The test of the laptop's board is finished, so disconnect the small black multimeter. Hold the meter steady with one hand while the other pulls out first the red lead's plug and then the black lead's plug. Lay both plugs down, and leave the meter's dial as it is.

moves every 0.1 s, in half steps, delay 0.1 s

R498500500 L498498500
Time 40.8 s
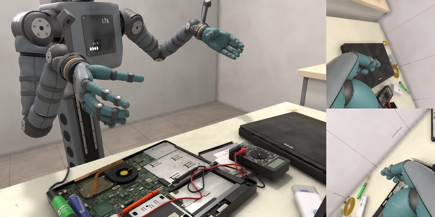C520 R482535363596525488483520404096t515488623i521606624m504606625r487607622l472604602e404571416 L549524461486512402407465509096t515512623i521394624m504394625r487393622l472396602e493542555

R498498500 L498502500
Re507506491 L496508499e500508500
R498500500e510512487 L496512501e502514500
R498502500e507510491 L496508499e502510500
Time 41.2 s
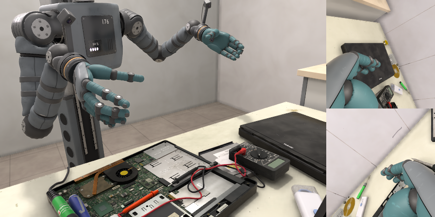C520 R482535363596525488483520404096t515488623i521606624m504606625r487607622l472604602e404571416 L549525461486512402407465509096t515512623i521394624m504394625r487393622l472396602e493543555

L498502500
hold
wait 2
Lt504498501i500498499
Lt531479502i501490496m500493499r500498499
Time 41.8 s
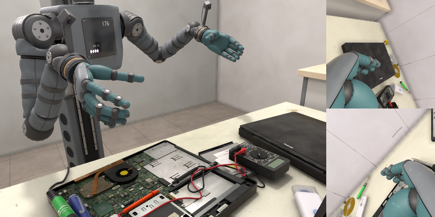C520 R482535363596525488483520404096t515488623i521606624m504606625r487607622l472604602e405572415 L549526461486512402407465509096t515512623i521394624m504394625r487393622l472396602e493544555

Lt555449491i503474485m500482496r499488496l498496498
Lt553423470i505467477m500469489r497480491l494491493
Lt518413455i504473478m500469485r496469480l491485487
Lt489435461i503483483m500478486l491485485
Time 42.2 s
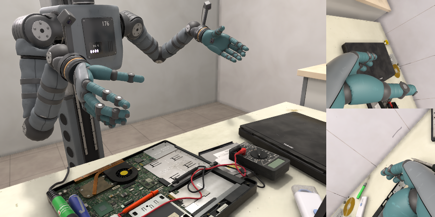C520 R482535363596525488483520404096t515488623i521606624m504606625r487607622l472604602e405572415 L550526461486512402407465509076t571464614i524372612m504374621r486381617l470393600e493544555

Lt479465480i501493492m501488490r498487489
Lt489490495i500501500m501493494r499498498l497497496
Lt494503504i494521518m500513510r500508507l498498498
Lt493518511i491552527m499562520r502544520l501517511
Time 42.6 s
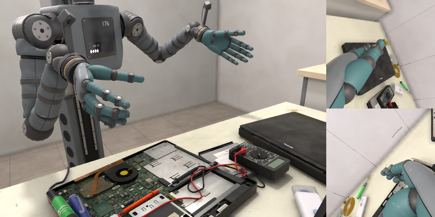C520 R482535363596525488483520404096t515488623i521606624m504606625r487607622l472604602e405572415 L550526461486512402407465509030t562400576i526360601m505350605r483358601l462381590e493544555

Lt484531511i493576520m500597491r505586502l509556511
Lt473541503i497565507m502582455r506586464l516576483
Lt471536495m507539452r505551450l513556458
Lt479525493i500514497m502508480l510520463
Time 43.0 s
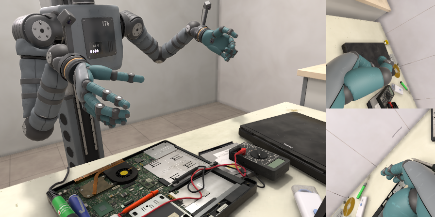C520 R482535363596525488483520404096t515488623i521606624m504606625r487607622l472604602e405572415 L549526461486512402407465509000t543430588i517435628m504449600r488446603l468441599e493544555

Lt490511496i500505499m500501494l503502483
Lt497504498i500503499m500500497r500500494l500500495
Rm500499500 Lt498503498i500504499l500500497
Ri498500500m500488501r500494501l500499500
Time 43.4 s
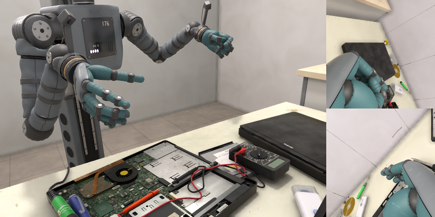C520 R482535363596525488483520404096t515488623i521606624m504606625r487607622l472604602e405572415 L549526461486512402407465509000t523454582i517449625m507456576r490460569l478461561e493544555

Ri496500500m500457488r500467498l502482507
Ri495500500m502443464r502439474l505451500
Rm502458455r502446453l507438474
Ri498500500m502482467r504472453l505458452
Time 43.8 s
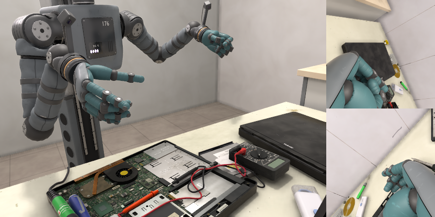C520 R482535363596525488483520404080t515488623i517606624m504561611r486567617l473580609e405572415 L549526461486512402407465509000t521456580i517452625m507456575r490460566l478461560e493544555

Rl503486463
Rm500498493l500502483
Rl500501496
R500500500498498502500t500505501i500495501m500500497r500501496l501500496 L497502495500502498500
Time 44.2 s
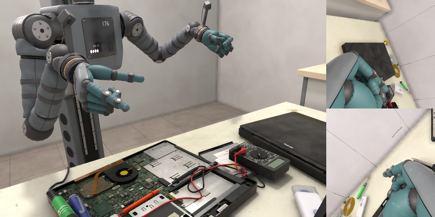C520 R482535363596525488483520404072t515488623i515605624m506543577r490540570l478539563e405572415 L549526461486512402407465509000t521456580i517452625m507456575r490460566l478461560e493544555

R506500503491494505500t500510502i500490502 L498508484503504494500
R514500504485488508500t500512501i500488501 L500514470506508489500
R521502507478484511500t500513500i500487500 L502522456506514485500
R527502508472480512500t500510500i500489500 L503528446506516483500
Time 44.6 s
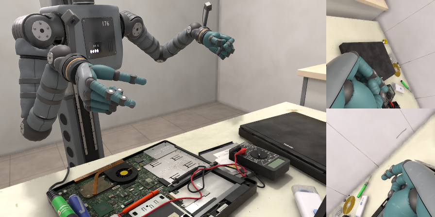C520 R484536364596528491487513402057t515497625i515595626m506543574r490540566l479539559e404572413 L550528457483514402406469512000t521456580i517452625m507456575r490460566l478461560e496543554

R529502510470478514500t500511500i500488500 L504528444506514483500
R529500510472480514500t500512500i500488500 L502528444508514483500
R531500510472480514500t500510500i500488500 L500530441508516483500
R531500512472480514500t500509500i500488500 L502532442506516483500
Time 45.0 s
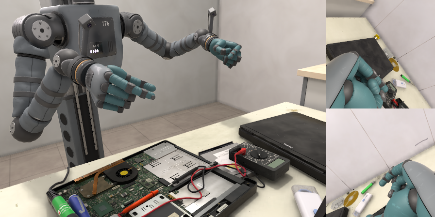C520 R491536366593537499502491400035t515512625i515579626m506543574r490540566l479539559e401570407 L550535445474522406405480522000t521456580i517452625m507456575r490460566l478461560e505539550

R531502512472480514500t500509500i500488500 L504530444506514483500
R531502512472478514500t500509500i500494500 L502530444508514483500
R531504510472478514500t500504500 L500530441509514481500
R533504511472480514500t501509498i501489497m500500499r500500499 L500532441507516481500
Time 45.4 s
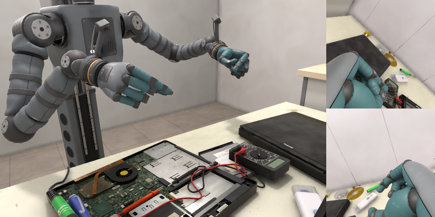C520 R499537369588548504520470407016t515523625i516566626m506543574r490540566l479539559e400566399 L551542432466532411406491532000t521456580i517452625m507456575r490460566l478461560e513542540

R533504512472480514500t500502500i500498500m500501500r500499500 L500532441506516483500
R532506514472478514500t500504499i500497499r500499500 L500530443508514483500
R531508512472478514500t501517495i502486495m500500498r500500498l500501499e507470461 L499530445508514483500
R531508512472480514500t499500500i499501500m500499500r500501500l500500501e511470461 L499532447506516483500
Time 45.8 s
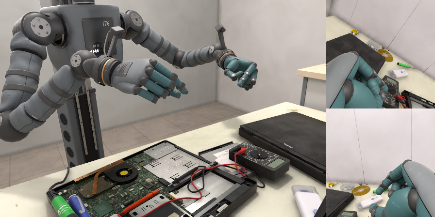C520 R506539372581559506539454420009t516528624i516562625m506544574r490540566l479539559e402561392 L552550419461542418410501544000t521456580i517452625m507456575r490460566l478461560e517547526

R531510512472480514500t500507498i500494498m500500499r500501499l500500499e518474468 L499532447506516483500
R533512512474480515500t499492503i498510503m500500501r500500501l500500501e520476472 L499532449509514481500
R533512512472480514500m500500501 L497532451509514481500
R531514512472478514500i499508502 L496532453507516481500
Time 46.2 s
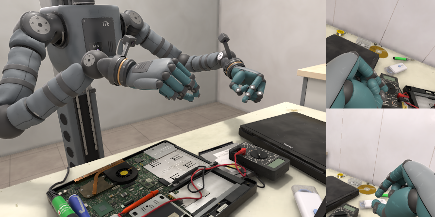C520 R514542374572569504556444439000t515535623i516556623m506544573r490540565l479539559e405555384 L552558407457552426417510555000t521456580i517452625m507456575r490460566l478461560e519549513

R528516514472478514500 L498532455507516481500
R529516512472480514500 L495530459509516481500
R531518512472480514500 L493530463509516481500
R529520512472480514500 L494528467509516481500
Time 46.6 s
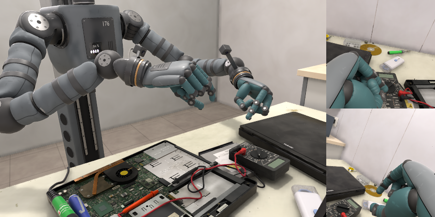C520 R521546377564577499571441462009t515530625i516563625m506544574r490540566l479539560e410549379 L552566397456562435427517566000t521456580i517452625m507456575r490460566l478461560e520549501

R527522512472480514500 L493524475506514483500
R527522512472478514500 L492518483506512485500
R526522514472478514500 L493512489504508488500
R525524511474480515500 L497506494503504494500
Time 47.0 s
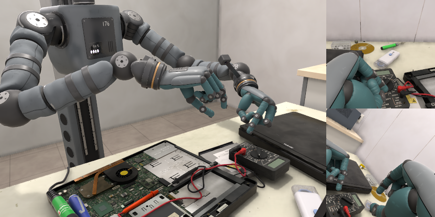C520 R527552378555583491582444488009t515529625i516563625m506544574r490540566l479539560e416544376 L551572391458572444438522575000t521456580i517452625m507456575r490460566l478461560e520547492

R525526511474480515500 L498502500500502498500
R523526509472480514500
R521526509472480514500
R521526509472478514500
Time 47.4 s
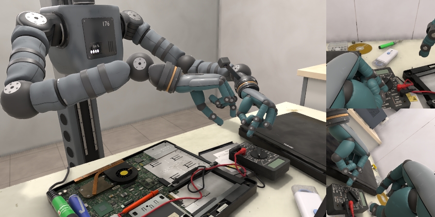C520 R533558380548586481588454512009t515529625i516563625m506544574r490540566l479539560e423539375 L551573390459573445440523576000t521456580i517452625m507456575r490460566l478461560e520547491

R519528509472478514500
R517528506472480514500
R515526506472480514500
R511524506472480512500
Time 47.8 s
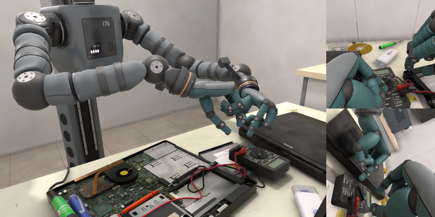C520 R537564381542585469588469536009t515529625i516563625m506544574r490540566l479539560e431534375 L551573390459573445440523576000t521456580i517452625m507456575r490460566l478461560e520547491

R509522505474482513500
R508516503480486511500
R504510503487490506500
R500506502492494503500
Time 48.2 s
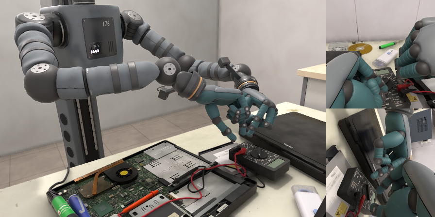C520 R540569381539582458584486552009t515529625i516563625m506544574r490540566l479539560e436531376 L551573390459573445440523576000t521456580i517452625m507456575r490460566l478461560e520547491

hold
hold
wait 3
L494496501
R495498503
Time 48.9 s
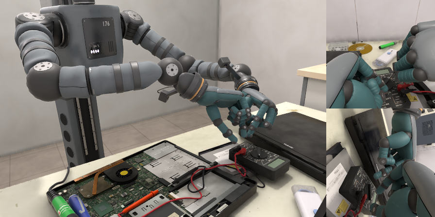C520 R540570381539581456583489554009t515529625i516563625m506544574r490540566l479539560e437531376 L551573390459573445440523576000t521456580i517452625m507456575r490460566l478461560e520547491

hold
hold
R500508500 L493512493
R502516498 L488526486
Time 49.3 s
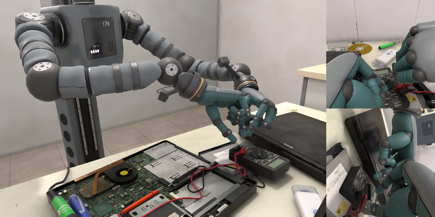C520 R540570381539581456583489554009t515529625i516563625m506544574r490540566l479539560e437531376 L550573390459573445440523576000t521456580i517452625m507456575r490460566l478461560e520547491

R502520498502500502500 L489528488
R502518498 L492524497
R502518500 L495522503
R499520504 L495518503
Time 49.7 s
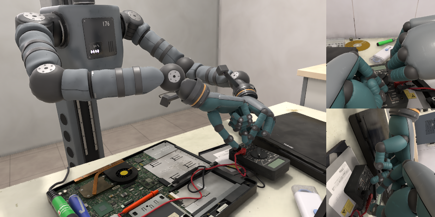C520 R541574381538582457583490554009t515529625i516563625m506544574r490540566l479539560e438532377 L549579388459573445440523576000t521456580i517452625m507456575r490460566l478461560e518549488

R498518502 L497514504
R500516502 L495520505
R502514498 L495524505
R503512496t503502499 L495530505
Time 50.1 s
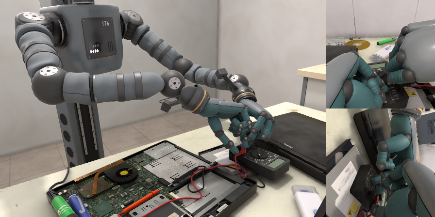C520 R541578381538582457583490554010t513528625i516563625m506544574r490540566l479539560e439534378 L549580388459572444440525576000t521456580i517452625m507456575r490460566l478461560e517550488

R505510493t504503499 L495534507
R508508489i500499500 L493538507
R510506489t503509499i500494499m500500499r500500499l500500499 L493540507
R509506491t503519495i502484495m500500497r500500497l500500498
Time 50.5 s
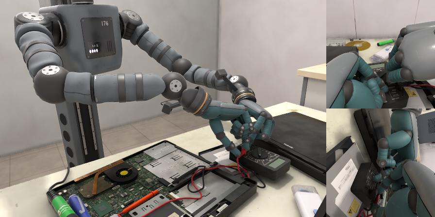C520 R542578379538582457583490554009t513529624i516563625m506544574r490540566l479539560e440533379 L549580388460571443439526575000t521456580i517452625m507456575r490460566l478461560e516550487

R509506493t505530489i505475489l501500497
R509506495t506534486i506472486m500500497r500500497
R506508499m500500497r500500497l501501497 Li500502499
R502508500i505474488m500500497r500500497 L489540507510502501500
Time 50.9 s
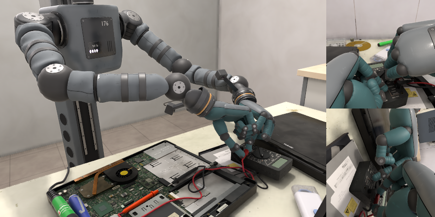C520 R544579378538582457583490554007t511529624i516559624m506544571r490540563l479539557e442533379 L549580388460571442439527575000t521456580i517450625m507456575r490460566l478461560e516550487

Rm500500497r500500497l500500498 Li500503499
Rt509527488i504479490m500500497r500500497l500500498 L489540509i500506498
Li500505498
Ri504479489m500500497r500501498l500501498 Li500504499
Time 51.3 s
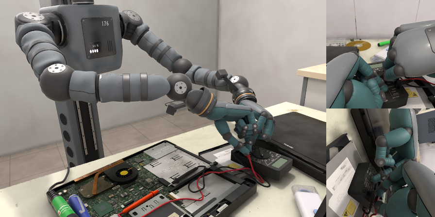C520 R545579379539582457583489554000t508537622i517554623m506544567r490540559l479540554e442533380 L549580388460571442439526575000t521456580i517450625m507456575r490460566l478461560e516550487

R496506497 L491540509
R496504497m500500497r500501498l500501498
R497502495 Li500504498
R497498495 Li500504498
R495496495m500501499r499502499l500501500 Li500505498
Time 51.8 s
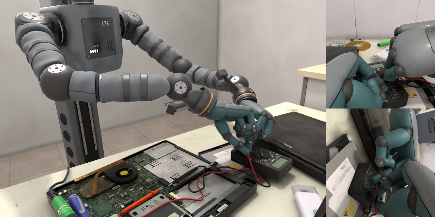C520 R545579379538582457583489554000t508537622i517554623m506544563r490541557l478541551e442533380 L549580388460571442439526575000t521456580i517451625m507456575r490460566l478461560e516550487

R495494495 Li500501500
R497490495 L488540511
R497490495t509521491i504478489 Li500504499
R499488494t509520491i505477488 Li500506498
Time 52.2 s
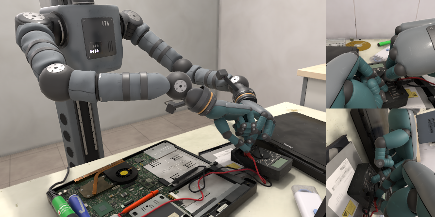C520 R544578379538582457583490555000t509543621i517553622m506545562r490543556l478542551e442533379 L549580388459571442439526575000t521456580i517450625m507456575r490460566l478461560e516550487

R499486494
Li500506498
Rt508521491i505477488
hold
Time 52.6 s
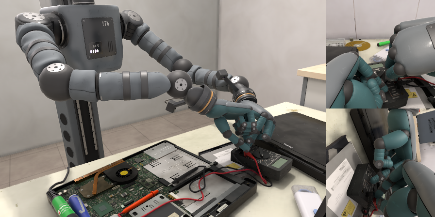C520 R544578379537582457583490555000t510543621i517552622m506545562r490543556l478542551e442532379 L549580387459571442439526575000t521456580i517452625m507456575r490460566l478461560e516550487

hold
R497486494t508522489i505477487
R497484494
hold
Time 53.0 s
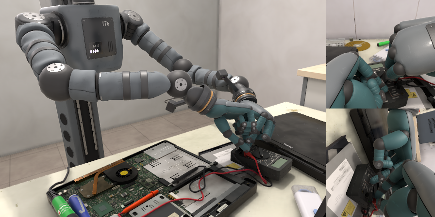C520 R544577379537582457583490555000t509543622i517551623m506545562r490543556l478542551e442532379 L549580387459571442439526575000t521456580i517452625m507456575r490460566l478461560e516550487

hold
R499480494
R499478494
hold
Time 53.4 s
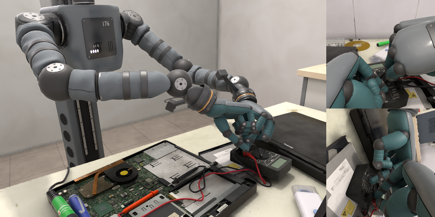C520 R544577379537583458583490554000t510542622i517550623m506545562r490543556l478542551e442532379 L549580387459571442439526575000t521456580i517453624m507456575r490460566l478461560e516550487

Rt507525489i505477487
hold
Rt510521490i503485491
Rt506489506i497517508m500499512r500498510l501497509
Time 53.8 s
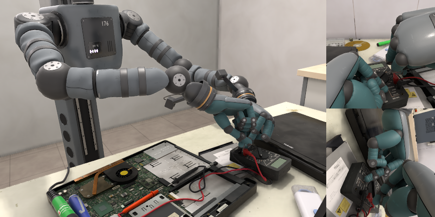C520 R544575378538582457583490554000t509552618i519538617m506545562r490543556l478542551e441531378 L549580387459571443439526575000t521456580i517452624m507456575r490460566l478461560e516550487

R502500500t506491506i497514508 L492540511
hold
Ri498507504
Rt508502500i500501500m500499500l500500499 L500500502500500500500
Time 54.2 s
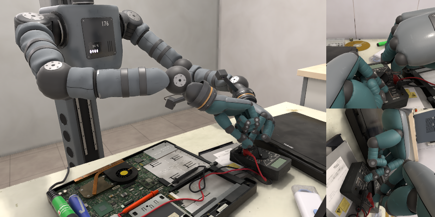C520 R544575378538582457583490554000t507550621i518544622m506544574r490541566l479539560e441531379 L549580387459571442439526575000t521456580i517453624m507456575r490460566l478461560e516550487

Rt509514494i502489494m500500497r500500497l500500497 Li500503499
Rt510524487i505481487m500500497l501500497 Li500502499
Ri504483489m500500497r500500497l501501497
Ri504486491m500500497r500500497l501501497 Li499499500
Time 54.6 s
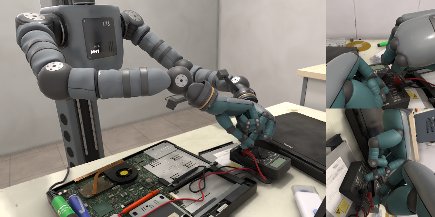C520 R545575378538582457583490554000t509553619i519538619m506545572r490541563l479539557e441531378 L550580387459571442439526575000t521456580i518456623m507456575r490460566l478461560e516550487

R496500501t507514493i503493496m500500497
R498500502t507509497i502497498m500500498r500500498 L496500501i499499500
R498498502504502503500t506502500i502503501m500499499r501500500 L496496501
R500496502508506503500t505489504i501514503m500498502r500500502l500500502 L496492501i499499501
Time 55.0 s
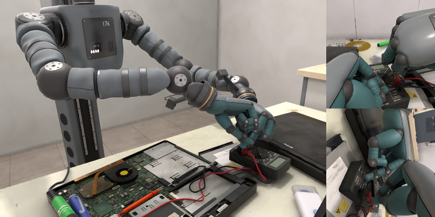C520 R545575378538582457584490554000t508553620i519539619m506546571r490541560l479540554e441531378 L549580387459571442439526575000t521456580i518455623m507456575r490460566l478461560e516550487

R500494500511510506500t503480505i499522505m500498503r500500504l500500503
R500494500515512508500t502479505i499521505m500499503l500500503 Li500499501
R500494500515514508500t503483504
R498494500515514508500m500500501r500500502l500500502 Li500499500
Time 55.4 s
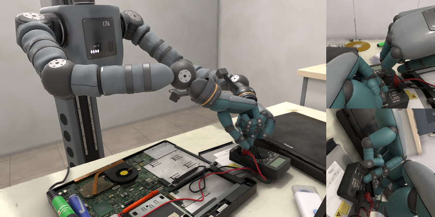C520 R545574378530588463588489546002t511535625i519560624m506544574r490541564l479540557e443530379 L549579387459571443439526575000t521456580i517453624m507456575r490460566l478461560e517550488

R498496500517514508500t501498500i499501501 L496496499500498500500
R500496500517514508500t502500500l500499501 L494496497502498500500
R500496498517514508500 L492498497502496500500i500498501
R498498498517514506500i498499500 L491496495502496498500i500498501
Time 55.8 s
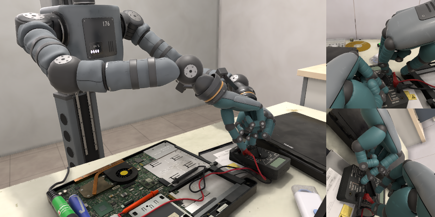C520 R545573378520594472593490535007t513531625i518563625m506544574r490540566l479539559e446528381 L549579386460571443438525575000t521456580i518454624m507456575r490460566l478461560e517550488

R498500500517514506500 L491496495504496499500
R498500500517514508500t501500499 L491496495504494501500
R500500500515512508500 L492498497
R498502498511512506500i499500500 L494498499502498500500
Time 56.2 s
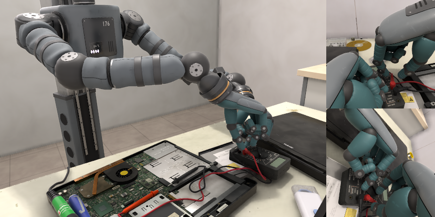C520 R545574377512598483597493523006t514532625i516562625m506544574r490540566l479539559e450527383 L547579385462573443436524573000t521456580i518453624m507456575r490460566l478461560e517550488

R498500500509508505500t501500500 L494498499
R498500500506506503500
R498500502502502500500
hold
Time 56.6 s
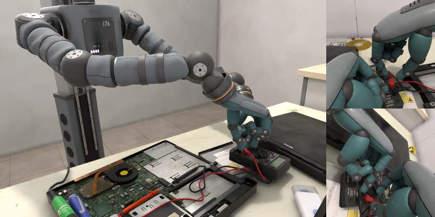C520 R545574377508599489598494517006t515531624i516562625m506544574r490540566l479539559e452526384 L547579385462573443435523573000t521456580i518453624m507456575r490460566l478461560e517550488

R496498501500500500500
hold
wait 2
R497504504500496500500 L498502502500498498500
R497510504500490498500 L500504502
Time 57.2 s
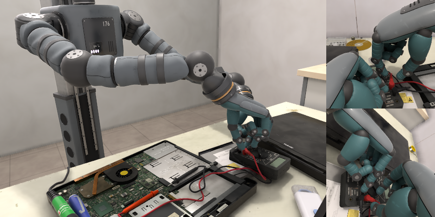C520 R545574377508599489598494518006t515531624i516562625m506544574r490540566l479539559e452526384 L547579385463573443435523573000t521456580i518453624m507456575r490460566l478461560e517550488

R495514503500488498500 L498506502
R496514501500490498500t500502500i500499500 L496506499
R496514501500494498500t500504499i500497499 L496506501
R496512501t501514496i502488496m500500497r500500498l500500498 L497506504i499499500
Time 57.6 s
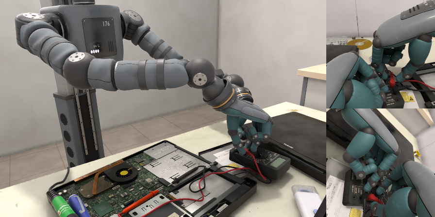C520 R545577377510599490596493525005t515533624i516562625m506544574r490540566l479539559e453528386 L547580384463573443435524572000t521456580i518453624m507456575r490460566l478461560e516550488

R496508501t500501500i499500500m499500500r500500501l501500500 L497506504500500500500
R496504501t501508497i501494498m500500499r500500499l501500499
Rt502516494i503485494m500500497r500500497l500501498 Li499498501
R496502501t502519492i503482492r500500497l500500497 L495506503
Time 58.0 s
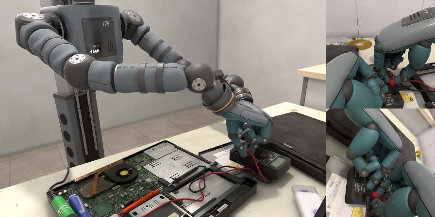C520 R545579377510599490596493526000t515539623i516557624m506544573r490540565l479539558e453529386 L547580384463573442435524572000t521456580i517454624m507456575r490460566l478461560e516550488

Rt502516494i503484494m500500497r500500497l501500498
Rt502514495i503486495m500500497r500500497l501501498
Rt503516493i503484493m500500497l501501498
Rt503521490i502478489m500500497r500500497l500500498
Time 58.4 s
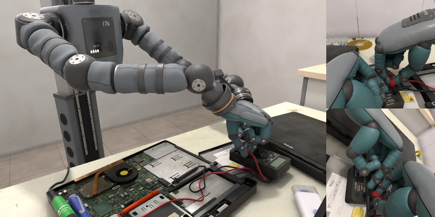C520 R545579377510599490596493526000t516540622i518556624m506544568r490540561l479540555e453529386 L547580384463573442435524572000t521456580i517452624m507456575r490460566l478461560e516550488

Rt503522489i503477488m500500497l500500498
Rt503523489i503476488m500500497r500501497l500500498
Rm500500497l500501498
Rm500501498
Rr499501499 Li500499500
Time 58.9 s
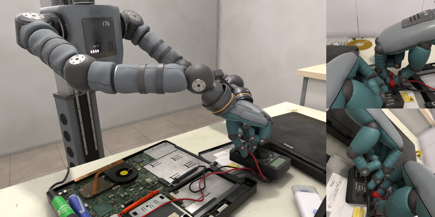C520 R545580377510599490596493526000t515541622i517555624m506544564r491541557l479541552e453529386 L547580385463573442435524572000t521456580i517452624m507456575r490460566l478461560e516550488

hold
hold
Rr500502499l500501500 L495514503
L493520505i499496502
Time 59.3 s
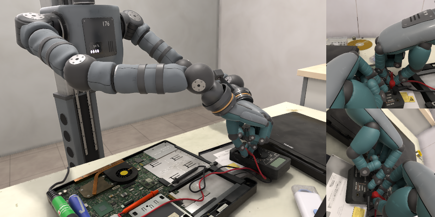C520 R545580377510599490596493526000t515541622i517555624m506545563r490542556l479541551e453529386 L548580384463573442435524572000t521456580i517452624m507456575r490460566l478461560e516550488

L493526507
R498496502 L493532507504500501500i499496501
R498494502 L493540507i499498501
R498492502 L491544507i498497501
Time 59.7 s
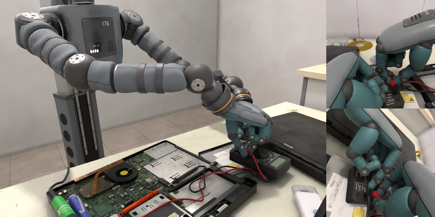C520 R545579378510599490596493526000t515541622i517555624m506545563r490543556l478542551e453529386 L548580385464571440434526571000t521456580i518452624m507456575r490460566l478461560e516551488

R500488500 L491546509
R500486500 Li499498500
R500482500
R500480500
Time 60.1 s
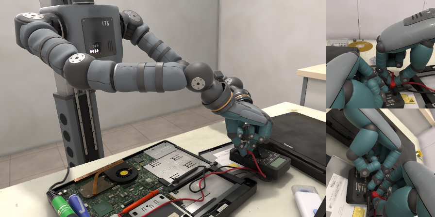C520 R544579378509599490596493526000t516540622i516556624m506545563r490543556l478542551e453529386 L548580384464571439434527570000t521456580i518453624m507456575r490460566l478461560e515551487

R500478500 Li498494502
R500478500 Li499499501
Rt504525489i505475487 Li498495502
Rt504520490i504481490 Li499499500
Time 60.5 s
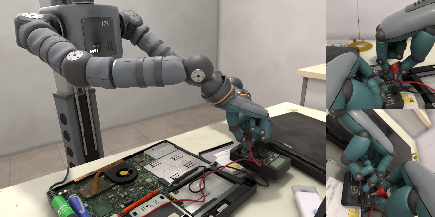C520 R545575378511599490596492526000t515545621i517551622m506545563r490543556l478542551e453527385 L548580385464571439434527570000t521456580i517452624m507456575r490460566l478461560e515551487

Rt503518492i503483491 Li500502499
Rt501497503i499504503m500499511r500497510l501497509 Li499501499
Li499500500
Rt502499502i499500501 Li499500500
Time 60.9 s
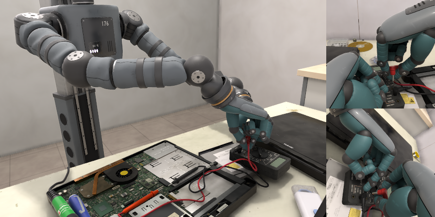C520 R545576378510599490596493526000t514543623i517555625m506544569r490541561l479539556e453527386 L548580384464571439434527570000t521456580i517453623m507456575r490460566l478461560e515551487

Rt501501501i500495500
Rt502510497i502489496m500500499l500500499 Li500502499
Rt503522491i504478490m500500497r500500497l500500497 Li500503499
R500500500t503523489i504478489l501500497 Li500504498
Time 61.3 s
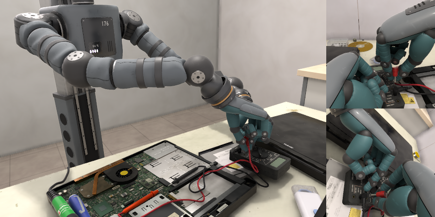C520 R545576378510599490596493526000t515542624i517552625m506544573r490540566l479539559e453527386 L548580384464571439434527570000t521456580i518454623m507456575r490460566l478461560e515551487

R500500500t502514494i502487494m500500497r500500497l501501497 Li500505498
Ri501487495m500500497r500500497l501501497 Li501506498
Rt503512495i502488495m500500497
R498496500t503510497i502490497m500500497r500500497l500500498 L488540511i502509496
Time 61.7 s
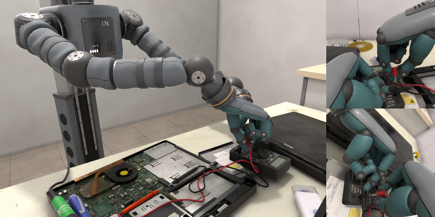C520 R545576378510599490596493526000t514543624i516552625m506544569r490540561l479540555e453527386 L548580384464571439434527570000t521456580i518455623m507456575r490460566l478461560e515551487

R496490499t502508498i501492497m500500497l500500498 L491534509
R490486503500502500500t502507498i501493497m500500497r500501497l500500498 L489524507i501509495
R479486505500502502500m500500497l500501498 L491514505i499508496
R468492512500502502500i501494498m500501498 L493508505i500506497
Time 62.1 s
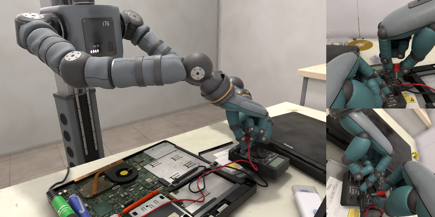C520 R544574378510599490597493525000t514542624i517553625m506544565r490541558l479540553e452527384 L548580384463572441434525571000t521456580i519460621m507456575r490460566l478461560e516551487

R463496519500502500500t501507498r499501499e463502473 L494502503i500501500
R462502527500502500500m500500501r499501500 L494496503i500502499
R466506528t501508497i501492497m500500501 L494492503i500502499
R468514528500502502500i502491497r500501500l500501500 L496490501t500499500i499498501
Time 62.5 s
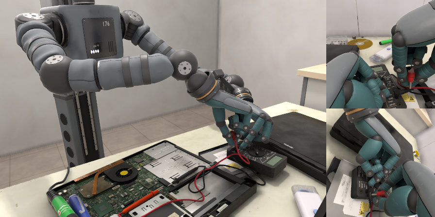C520 R536574382509599489597494523000t514543624i517553626m506545564r490542557l478541552e443528378 L547580385463573443434523572000t521457580i519463620m507456575r490460566l478461560e516550488

R472520527t502509497m500500499r500501499 L498490502i499494503
R476528525t502507498i501493498 L497494506i499494503
R481532520502502500500t502505499i500495498 L495498509i499496502
R488532515m500500501r500499501l501499501 L492500511i499497501
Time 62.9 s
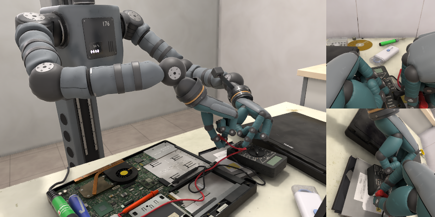C520 R531579387508599489597494522000t514543624i517553626m506545564r490543557l478542552e438531377 L547579385463573443435523572000t521456580i518456623m507456575r490460566l478461560e517550488

R493530509500502502500m500500502r500499502 L493498509
R497524508l501499502 L495498505
R497516504m500500502r500500501 Li500498501
R498510502t501501499i500498499m500500502r500500502
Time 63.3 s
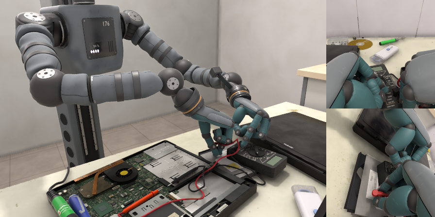C520 R530585389507599489598495521000t514543624i517553626m506545565r490542559l479541553e437534378 L547579386463573443434523572000t521456580i518454624m507456575r490460566l478461560e517551490

Rt501494500i499504500m500499505r500499505l501498503
R498502502t501488500i499509500m500498505r500500504l500499506
R498502502500502500500t501487500i499509500m500499504r500501503
Rt501488500m500499503r500500502 L498498502
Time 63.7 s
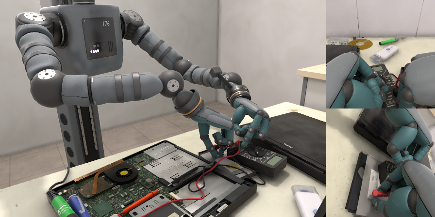C520 R530585389507599489598495521000t514537624i516559625m506543571r490541563l479539558e437535378 L547579386463573443434523572000t521456580i518453624m507456575r490460566l478461560e517551490

Rt501490501m500500502
Rt501492501m500501502r500499501
Rr500499501
hold
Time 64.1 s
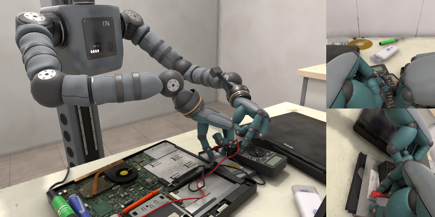C520 R530585389507599489598495520009t515529624i515563625m507543574r490541565l478539560e437535378 L547579387463573443434523572000t521456580i518453624m507456575r490460566l478461560e517551490

R494502499t501496501
Rr500500501
R494502501t501498501
R494502501t500498501
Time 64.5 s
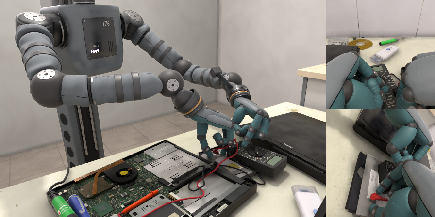C520 R530585389507599489598495520011t515527624i515564625m507544574r490540566l478539560e437535378 L547579387463573443434523572000t521456580i518453624m507456575r490460566l478461560e517551490

R494502501t500499501
R494494501500502500500
R494484501498504500500t500499501
R500470500498506498500t500501500
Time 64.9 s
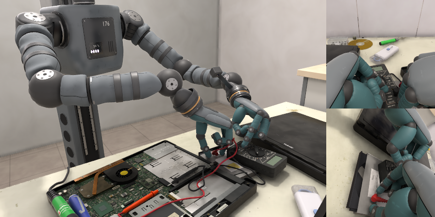C520 R529584389507599489598495519012t515527625i515564625m507544574r490540566l478539560e437535377 L547579386463573443434523572000t521456580i518453624m507456575r490460566l478461560e517551490

R504462499500510500500t500500499i500503500
R509464495500512500500
R515468490498510500500
R519474482498510500500
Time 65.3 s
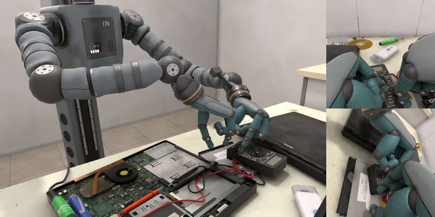C520 R531577388507599488599495512013t515527624i515566625m507544574r490540566l479539560e438532377 L547579386463573443434523572000t521456580i518453624m507456575r490460566l478461560e517551490

R523480479500510500500
R525490477500510500500
R525496477498510500500t500501500
R521500483498510498500
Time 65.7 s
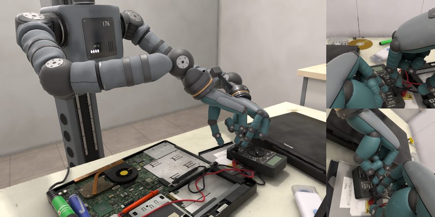C520 R536574383505599487600495504013t515527624i515566625m507544574r490540566l478539560e443530379 L547579386463573443434523572000t521456580i518453624m507456575r490460566l478461560e517551490

R512504487498508498500
R505502495
hold
hold
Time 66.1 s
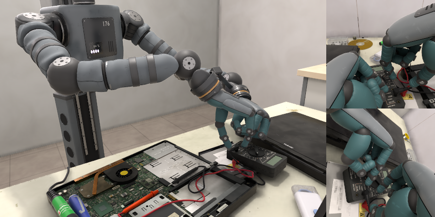C520 R539574380505599486600495500012t515528624i515566625m507544574r490540566l478539560e446529381 L547579386463573443434523572000t521456580i518453624m507456575r490460566l478461560e517551490

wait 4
R496498501
hold
hold
R497506510 L493498507
R496512516500498500500 L488500511
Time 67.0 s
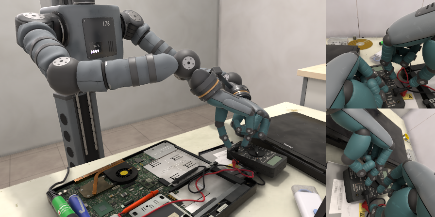C520 R539574380505599486600495500012t515528624i515566625m507544574r490540566l478539560e446529380 L547579387463573443434523572000t521456580i518453624m507456575r490460566l478461560e517551490

R498516516 L490502511
R499518510 L493504507
R502514502 L495506503
R503510496t500502500i500498500 L496506501
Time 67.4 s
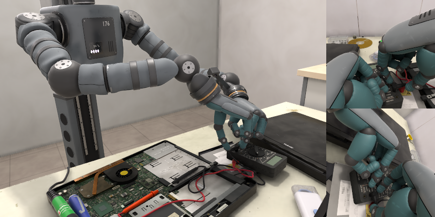C520 R539578383505599486600495501012t515528624i515566625m507544574r490540566l479539560e446531381 L545580388463573443434523572000t521456580i518453624m507456575r490460566l478461560e516552493

R503506494t500506499i500493498m500500499r500500499l500500499 L496506501
R503502494t501514496i502485495m500500497r500500497l500500497 L496506501i499499500
R505498495t502521493i503480493m500500497l501500497
Rt502520493i503484494m500500497r500500497 Li499500500
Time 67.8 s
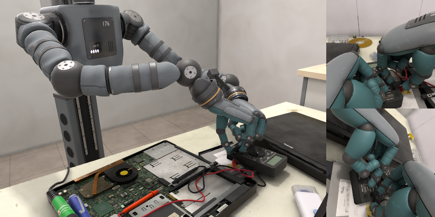C520 R540579382505599486600495501004t515532623i516558623m507544573r490540565l478540558e447531382 L545580388463573442434524572000t521456580i518452625m507456575r490460566l478461560e516552493

R502498502t502513495i502491496m500500497r500500497l501501498 Li499499501
R501496506500500500500t501503499i500499500m500500497l501501498 Li500499500
Rm500500497r500500497l500500498
R497498504t502507498i500495499m500500497l500500498
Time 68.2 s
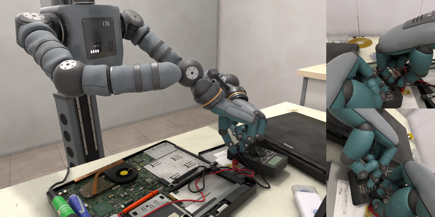C520 R541579381505599486600495501000t515537622i517554622m507544569r490540561l479540555e448531383 L545580388463573442434524572000t521456580i517453624m507456575r490460566l478461560e516552493

Rm500500497r500501497l500500498 Li499498501
Rt503509498m500500497l500501498 Li499499500
Rm500500497r500501498l500501498 Li499498501
Ri501494498m500501498r500501498
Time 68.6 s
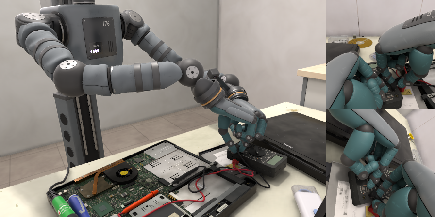C520 R541579382505599486600495501000t515536622i517554623m507544565r490541558l479541553e448531383 L545580388463573442434524572000t521456580i517453624m507456575r490460566l478461560e516552493

Rm500501498l500501499 Li500501500
Rr499501499 Li499500500
Ri501493498r499501499 Li499499500
Rt503509498 Li499498501
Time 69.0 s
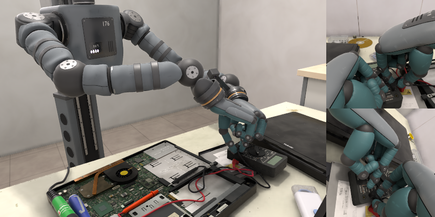C520 R541579382505599486600495501000t515537623i517554623m507545563r490542556l478542551e448531383 L545580388463573442434524572000t521456580i517453624m507456575r490460566l478461560e516552493

hold
Rt503510497r500501500 L495510503i499497501
Ri501492497 L494516503
L494522503i499498501
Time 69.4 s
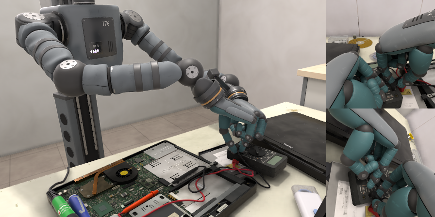C520 R541579382505599486600495501000t515537623i516554624m507545562r490543556l478542551e448531383 L545580388463573442434524571000t521456580i517453624m507456575r490460566l478461560e516552493

R498498502 L493528505
R498496502 L493534507504500501500i499497501
R500494502 L491540507i499498501
R500492500t503512496i502489496 L491542507
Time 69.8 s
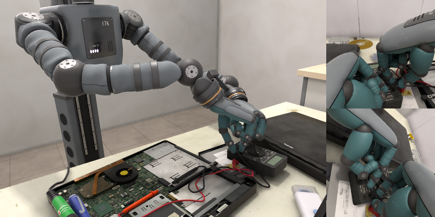C520 R541579382505599486600495501000t515537623i516555624m507545562r490543556l478542551e448531383 L545580388464571440434526570000t521456580i517453624m507456575r490460566l478461560e515553493

R500488500t503515494i502486494 Li499497501
R500486500t503518493i503483492
R500484500t503521492i504480491 Li499496501
R500482500t503524490i504478489 L491542509
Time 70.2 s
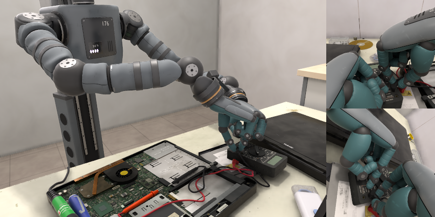C520 R541578382505599486600496501000t516537623i516554624m507545562r490543556l478542551e448531383 L546580388464571439434526570000t521456580i518454624m507456575r490460566l478461560e515553493

R500482500t504525489i505477488 Li499495501
R500484500t503526488i505476487 Li499496501
Rt501519491i503484492
Rt502521490i504481491 Li498496501
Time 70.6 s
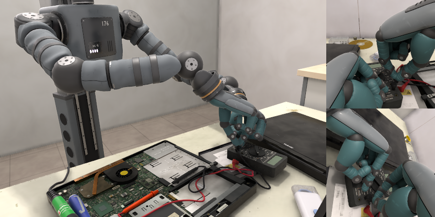C520 R541575382506599486600494501000t517541622i517550622m507545562r490543556l478542551e448530383 L545581388464571439434527570000t521456580i518453624m507456575r490460566l478461560e515553493

Rt499497502i499506503m499498512r500497510l501497508
Rt499500502i499503503
Rt499501502i500500502
R500500500t500503500i501496500l500500502 L500500500500500500500
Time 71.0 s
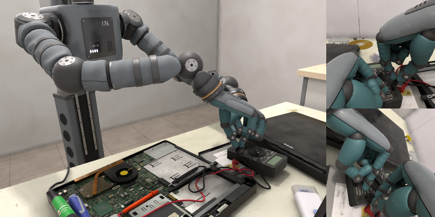C520 R541576382505599486600495501000t515540624i516555626m506543573r490540565l479539558e448530383 L545580388464571439434527570000t521456580i517454624m507456575r490460566l478461560e515553492

Rt501514495i503485494m500501499r500500499l500500499
Rt503526489i505474488m500500497r500500497l500500497 Li498495502
Rt504531485i506470484l501500497 Li498493502
Rt504529485i505472484m500500497r500500497l501501497
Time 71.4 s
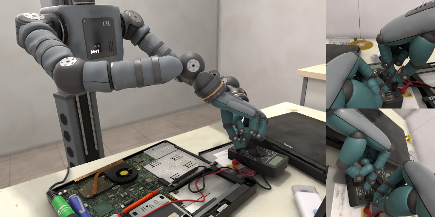C520 R541576382505599486600495501000t514543624i517551626m506543572r490540564l478539557e448530383 L546580388464571439434527570000t521456580i517452625m507456575r490460566l478461560e515553493

Rt505526487i506474486m500500497r500500497
Rt504517492i504482492m500500497l500501498 Li498495501
Rt503510495i503489495m500500497r500500498 Li498496501
Rt503506496i503493497m500500499r500500499 Li499498501
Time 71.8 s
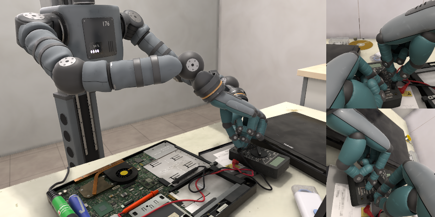C520 R541576382505599486600495501000t513543624i517551625m506543568r490540561l479540554e448530382 L546580388464571439434527570000t521456580i516447626m507456575r490460566l478461560e515553493

R498498500t502496499i501504500m500500503r500500502l501499502 Li499500500
R498498500t500487500i498512501m500500506r500500504l501498503
R500498500t500486501i498513502m500500506l501498503 L496502501i499501500
R500498498500498498500t500491501i498509501r500500502l500500502 Li499502499
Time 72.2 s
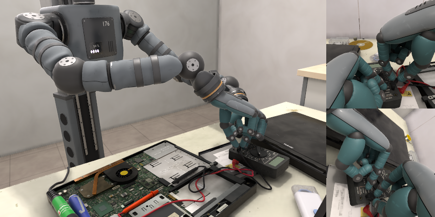C520 R541575381505599486600495501001t514535623i518559626m506543572r490540563l479539556e448530382 L546580388464571439434527570000t521456580i516446626m507456575r490460566l478461560e515553493

Ri498503500r500500502l500500502 Li500504499
R498500498 Li500505498
Rt500501500
Rl500501501 Li500504499
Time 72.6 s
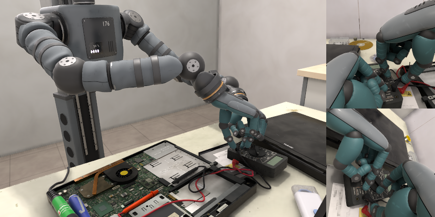C520 R542575381506599486600494502010t514529624i516564626m506543574r490540565l479538559e448530382 L546580388464571439434527570000t521456580i517451625m507456575r490460566l478461560e515553493

Li499500500
Rt501501501
Li500502499
Li500502499
R496500501500502500500t500501500 L496498501i500501500
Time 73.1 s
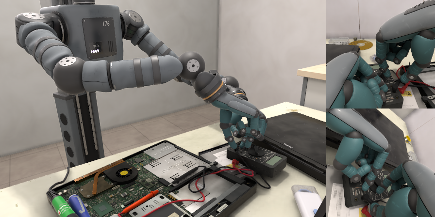C520 R542575381506599486600494502008t515530624i516564626m506543574r490540565l479539559e448530383 L546580388464571439434527570000t521456580i517451625m507456575r490460566l478461560e515553493

R495500503498504500500 L496494501i499500500
R493502505498506498500 L496492501504502501500i500501499
R493502507500508498500 L498492502508504499500
R493502507500508498500 L497496504508504499500
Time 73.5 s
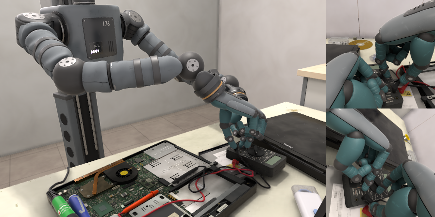C520 R542576381506599486600494499008t515531624i516564626m506543574r490540565l479539560e448530382 L545580388463572440434525571000t521456580i517454624m507456575r490460566l478461560e515553493

R495500505500506498500
R495500503 L497498504500500500500
hold
hold
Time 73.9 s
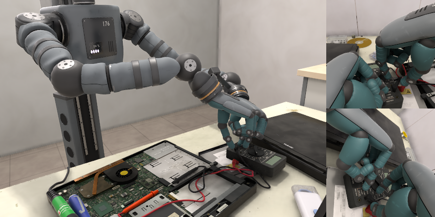C520 R541576382506599486600493494008t515531624i516564626m506543574r490540565l479539560e447531382 L545579389462574444436523573000t521456580i518455624m507456575r490460566l478461560e517552493

R494506499
R494512501500502502500t500502500i500498500
R496512501t500504499i500494499m500500499
R496512501t500502500i500499500m501500500
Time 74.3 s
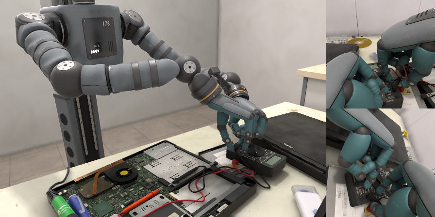C520 R540577382506599485600493494007t515532624i516564626m506543574r490540565l479539560e447532382 L545579389462574444436523573000t521456580i518455624m507456575r490460566l478461560e516552493

R496510501m500500501
R498506502i500502500m500500501
hold
hold
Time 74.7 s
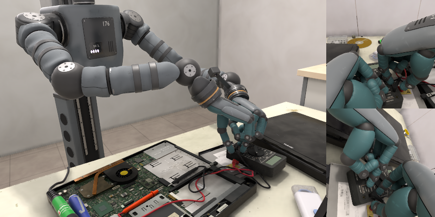C520 R540579382506599485600493493004t515533624i516561626m506543575r490540566l479539560e447532383 L545579389462574444436523573000t521456580i518455624m507456575r490460566l478461560e516552493

Rt500503500i500499500
Rt500505500i500497501
Rt500505500
R496504501t500503500i501496500
Rt500502499i501494499
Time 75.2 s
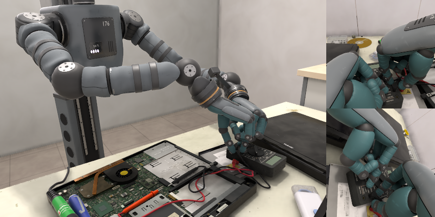C520 R540579382506599485600493493000t515536625i516559627m506543575r490540566l479539560e447532383 L545579389462574444436523573000t521456580i518455624m507456575r490460566l478461560e516552493

Rt501509497i502489496m500500498l500500499
Rt502519492i504480491m500500497r500501498l500500497
Rt503528487i505473486m500500497r500500497
Rt503528486i503473485m500500497r500500497l501500497
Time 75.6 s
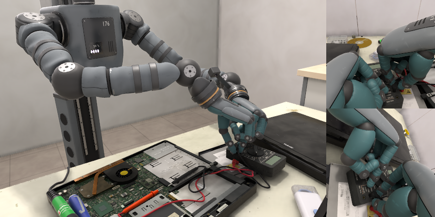C520 R540580382506599485600493493000t515539624i518553625m506543573r490540565l479539558e447533383 L545579389462573444436523573000t521456580i518455624m507456575r490460566l478461560e516552493

Rm500500497r500500497l501501498
Rt506527487i504476487m500500497r500500497l501501498
Ri504475487m500500497r500500497l500500498
Rm500500497r500500497l500500498
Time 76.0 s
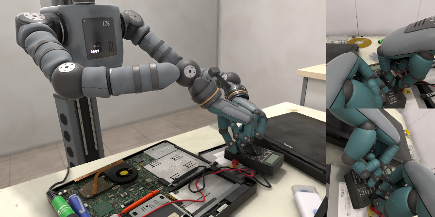C520 R540580382505599485600494493000t514541623i517552624m506544569r490540561l479540555e447533383 L545579389462573444436523573000t521456580i518455624m507456575r490460566l478461560e516552493

hold
Ri505475486m500500497r500501498l500501498
hold
hold
Rt507527487i505476487m500501498r499501499l500501499 L494504499
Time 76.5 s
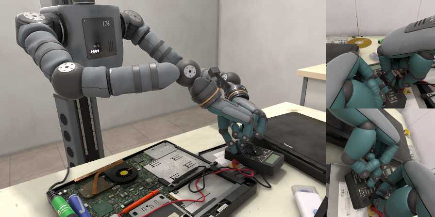C520 R540580382505599486600494493000t513541623i517551624m506544565r490541558l479541552e447533383 L545579389462573444436523573000t521456580i518455624m507456575r490460566l478461560e516552493

L494510499
L494512499
Rr500502499 L494516503
L493524505
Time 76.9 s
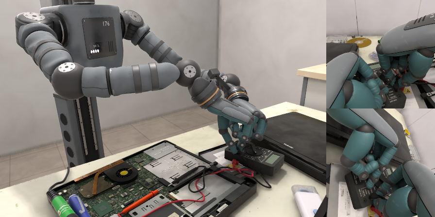C520 R540580382505599485600494493000t513541623i517552624m506545563r490541557l478542551e447533383 L545580388463573443435524573000t521456580i518456623m507456575r490460566l478461560e516552492

R498498502 L493532505
R500496502 L491538507
R500494500t508526487i505476487 L491544507
R500490500 L491544507
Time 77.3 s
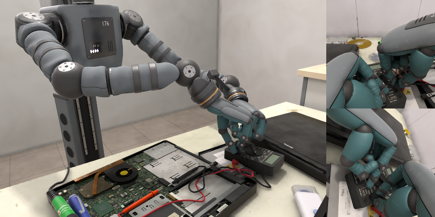C520 R540580382505599485600494493000t513541623i517552624m506545563r490543556l478542551e447532383 L545580388463572441435526572000t521457580i518456623m507456575r490460566l478461560e515553492

R500486502 Li499495502
R502484502
R502482500 Li499494502
R502478500 Li498492502
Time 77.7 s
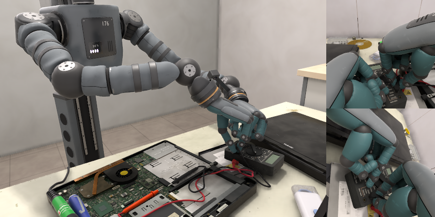C520 R540579382505599485600494493000t515541623i517552625m506545563r490543556l478542551e447532383 L545580388463571440435526571000t521457580i518457623m507456575r490460566l478461560e515553492

R502476502
R502478502 L489544509
Li498491503
Li498492502
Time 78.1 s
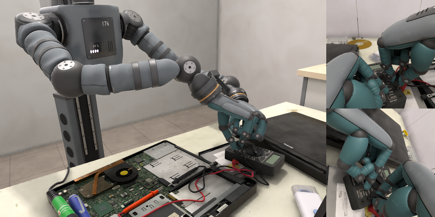C520 R541576382507599485600492494000t515541623i517552624m506545563r490543556l478542551e447531383 L545580388463571441435526572000t521457580i518455623m507456575r490460566l478461560e515553492

Li497491503
hold
R496504497500500500500 Li497488503
R498500500t505521491i503481491 L491540507
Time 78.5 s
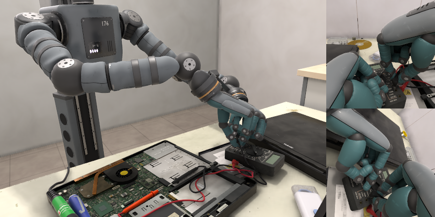C520 R540576382506599485600493494000t516542623i517552624m506545563r490543556l478542551e447531383 L545580388463571440435526571000t521456580i517454624m507456575r490460566l478461560e515553492

R498496500t505517493i503485493 L491530505i497490503
R500494500t505515494i502487494 L494520501
R498492498t505513495i501488495 L496510499
R498490500t504512496i501489496 L496504501i498494502
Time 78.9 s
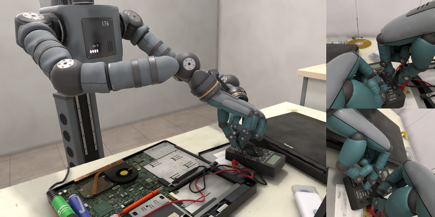C520 R540575382506599485600493493000t516541623i518552625m506545563r490543556l478542551e447531382 L545580388463572442435525572000t521456580i517450625m507456575r490460566l478461560e516552492

Rt504511496i501490496 L495498503i499496501
R496494501t504510496i501490496 L495494503i499499500
Ri501491496 Li499501500
Rt503510497i500491497 Li500504499
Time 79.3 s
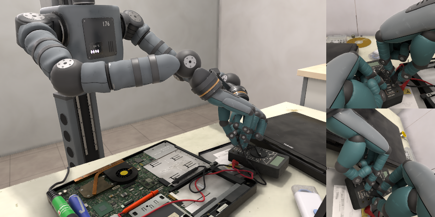C520 R540574382506599485600493494000t516541623i518553625m506545563r490543556l478542551e447530382 L545580388462573444435523573000t521456580i516445626m507456575r490460566l478461560e516552492

Ri500492497 L496498501i501505499
Rt503509497 Li501505499
hold
R494500503
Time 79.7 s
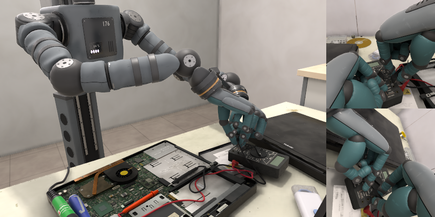C520 R540574382506599485600493494000t516541624i516553625m506545563r490543556l478542551e447530382 L545580388463574444436523573000t521456580i517450625m507456575r490460566l478461560e516552492

R487498508500498500500 L498494502
R478496513498496500500 L497488504
R471498518498494500500 L499480506
R469502522500494500500 L499478508
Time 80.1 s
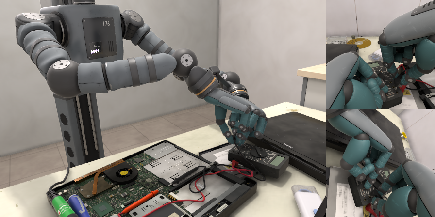C520 R538574383506599485600493495000t516541624i516553625m506545563r490543556l478542551e445531380 L545579389462574444436523573000t521456580i518453624m507456575r490460566l478461560e516552493

R469510522500494500500 L501476510
R473518519498494500500 L502474512
R480526513498494502500 L502476514
R485530510498494502500 L502478516
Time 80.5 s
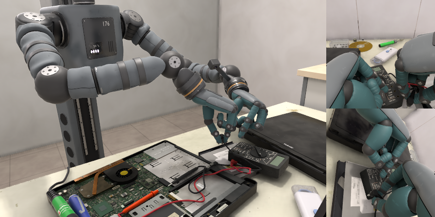C520 R532576388507598484600493500000t516541624i516553625m506545563r490543556l478542551e439533378 L546573390463574444435523573000t521456580i518453624m507456575r490460566l478461560e518551495

R491530507498494500500 L504478517
R493528505498494500500e498504502 L504478519
R496518501500496500500 L504478519
R498510500500496500500t501506498i501495498 L502480518
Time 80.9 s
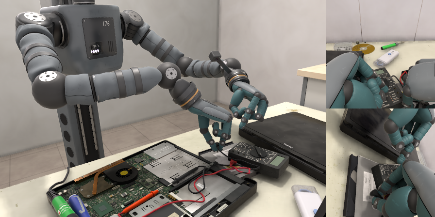C520 R530582389507598483600494505000t517541623i516553625m506545563r490543556l478542551e437536378 L547569394463574444436523573000t521456580i518453624m507456575r490460566l478461560e520549498

R498506502t500501500i500499500 L504480519
R498504502t500499500i500501500 L504480519
R496504501t501498500i500501500 L503480521
R494504501t501498500i500502500 L504482519
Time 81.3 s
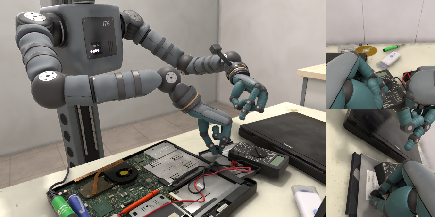C520 R530584389507598483600494506000t516540624i516554625m506545563r490543556l478542551e437536378 L548564398463574443435523573000t521456580i518453624m507456575r490460566l478461560e521548502

Rt500493500i499508500m500499504r500498503l501498502 L502488514
R494498501t499493500i499508500r500497504l501497503 L501492510
R494490503496498497500t499494500m500498505r500498506l500498505
R491480505494494497500t499496501m500500506 L498498502
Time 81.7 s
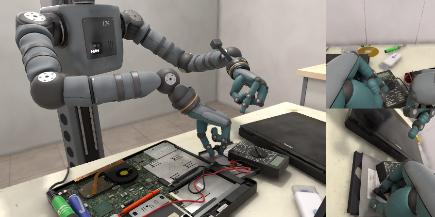C520 R529585389507598483600494506003t516534624i516560625m506544566r490541559l479540553e436536378 L549562401463573443435523573000t521456580i518453624m507456575r490460566l478461560e522547505

R487472504492492497500
R485466504490490497500i500501500m500501504r500500502l501500502
R479464505488488496500r500500502
R475464505486486496500t500496500i500504500m500500502r500500502l501500502
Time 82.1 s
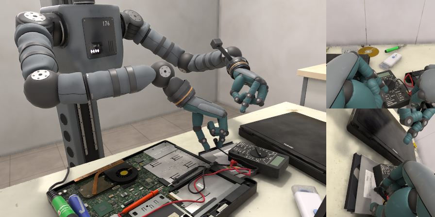C520 R527579390511597478599492513008t515530624i516563625m507544572r490540563l478539557e434534376 L549562402462573444436523573000t521456580i518453624m507456575r490460566l478461560e522547505

R471464504486484496500t500491500i500509500r500500502l500500502
R469466504486484498500t500487500i500512500
R469468502486486496500i499509500r500500501
R469470502486486496500
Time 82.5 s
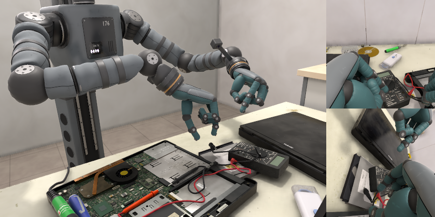C520 R522571390517594469596491525021t515522625i516572625m507544574r490540565l479539559e429531373 L549562401462573444436523573000t521456580i518453624m507456575r490460566l478461560e522547505

R467470502486484496500
R469472502486486496500i500501500
R478478501490490497500
R488486502494492499500
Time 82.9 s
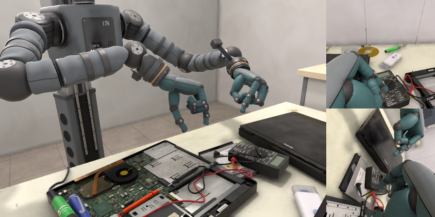C520 R515564390524589462593491537028t515517625i515576625m507544574r490540566l478539559e422528370 L549562401462573444436523573000t521456580i518453624m507456575r490460566l478461560e522547505

R494492503
hold
hold
hold
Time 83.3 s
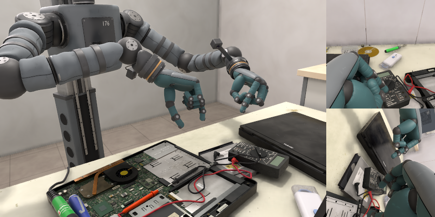C520 R514562390526588460591492540029t515516625i515577625m507544574r490540566l478539559e421527369 L549562401462574444436523573000t521456580i518453624m507456575r490460566l478461560e522547504

hold
hold
hold
hold
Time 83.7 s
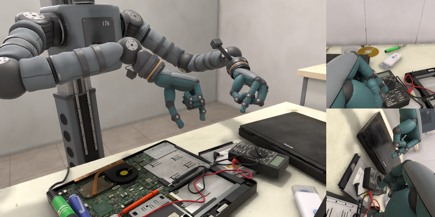C520 R514562390526588460591492540029t515516625i515577625m507544574r490540566l478539559e421527369 L549561401462574444436523573000t521456580i518453624m507456575r490460566l478461560e522547504

hold
hold
hold
hold
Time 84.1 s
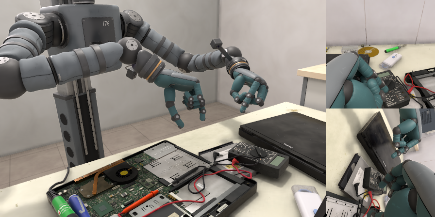C520 R514562390526588460591492540029t515516625i515577625m507544574r490540566l478539559e421527369 L549562401462574444436523573000t521456580i518453624m507456575r490460566l478461560e522547505

hold
hold
hold
hold
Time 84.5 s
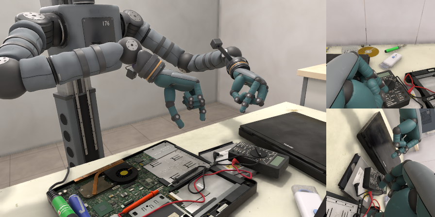C520 R514562390526588460591492540029t515516625i515577625m507544574r490540566l478539559e421527369 L549562401462574444436523573000t521456580i518453624m507456575r490460566l478461560e522547505

hold
hold
hold
hold
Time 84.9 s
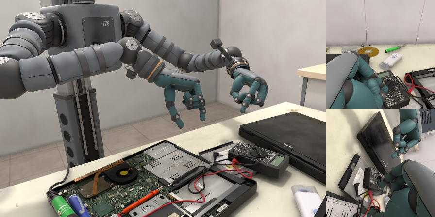C520 R514562390526588460591492540029t515516625i515577625m507544574r490540566l478539559e421527369 L549562401462574444436523573000t521456580i518453624m507456575r490460566l478461560e522547505

done
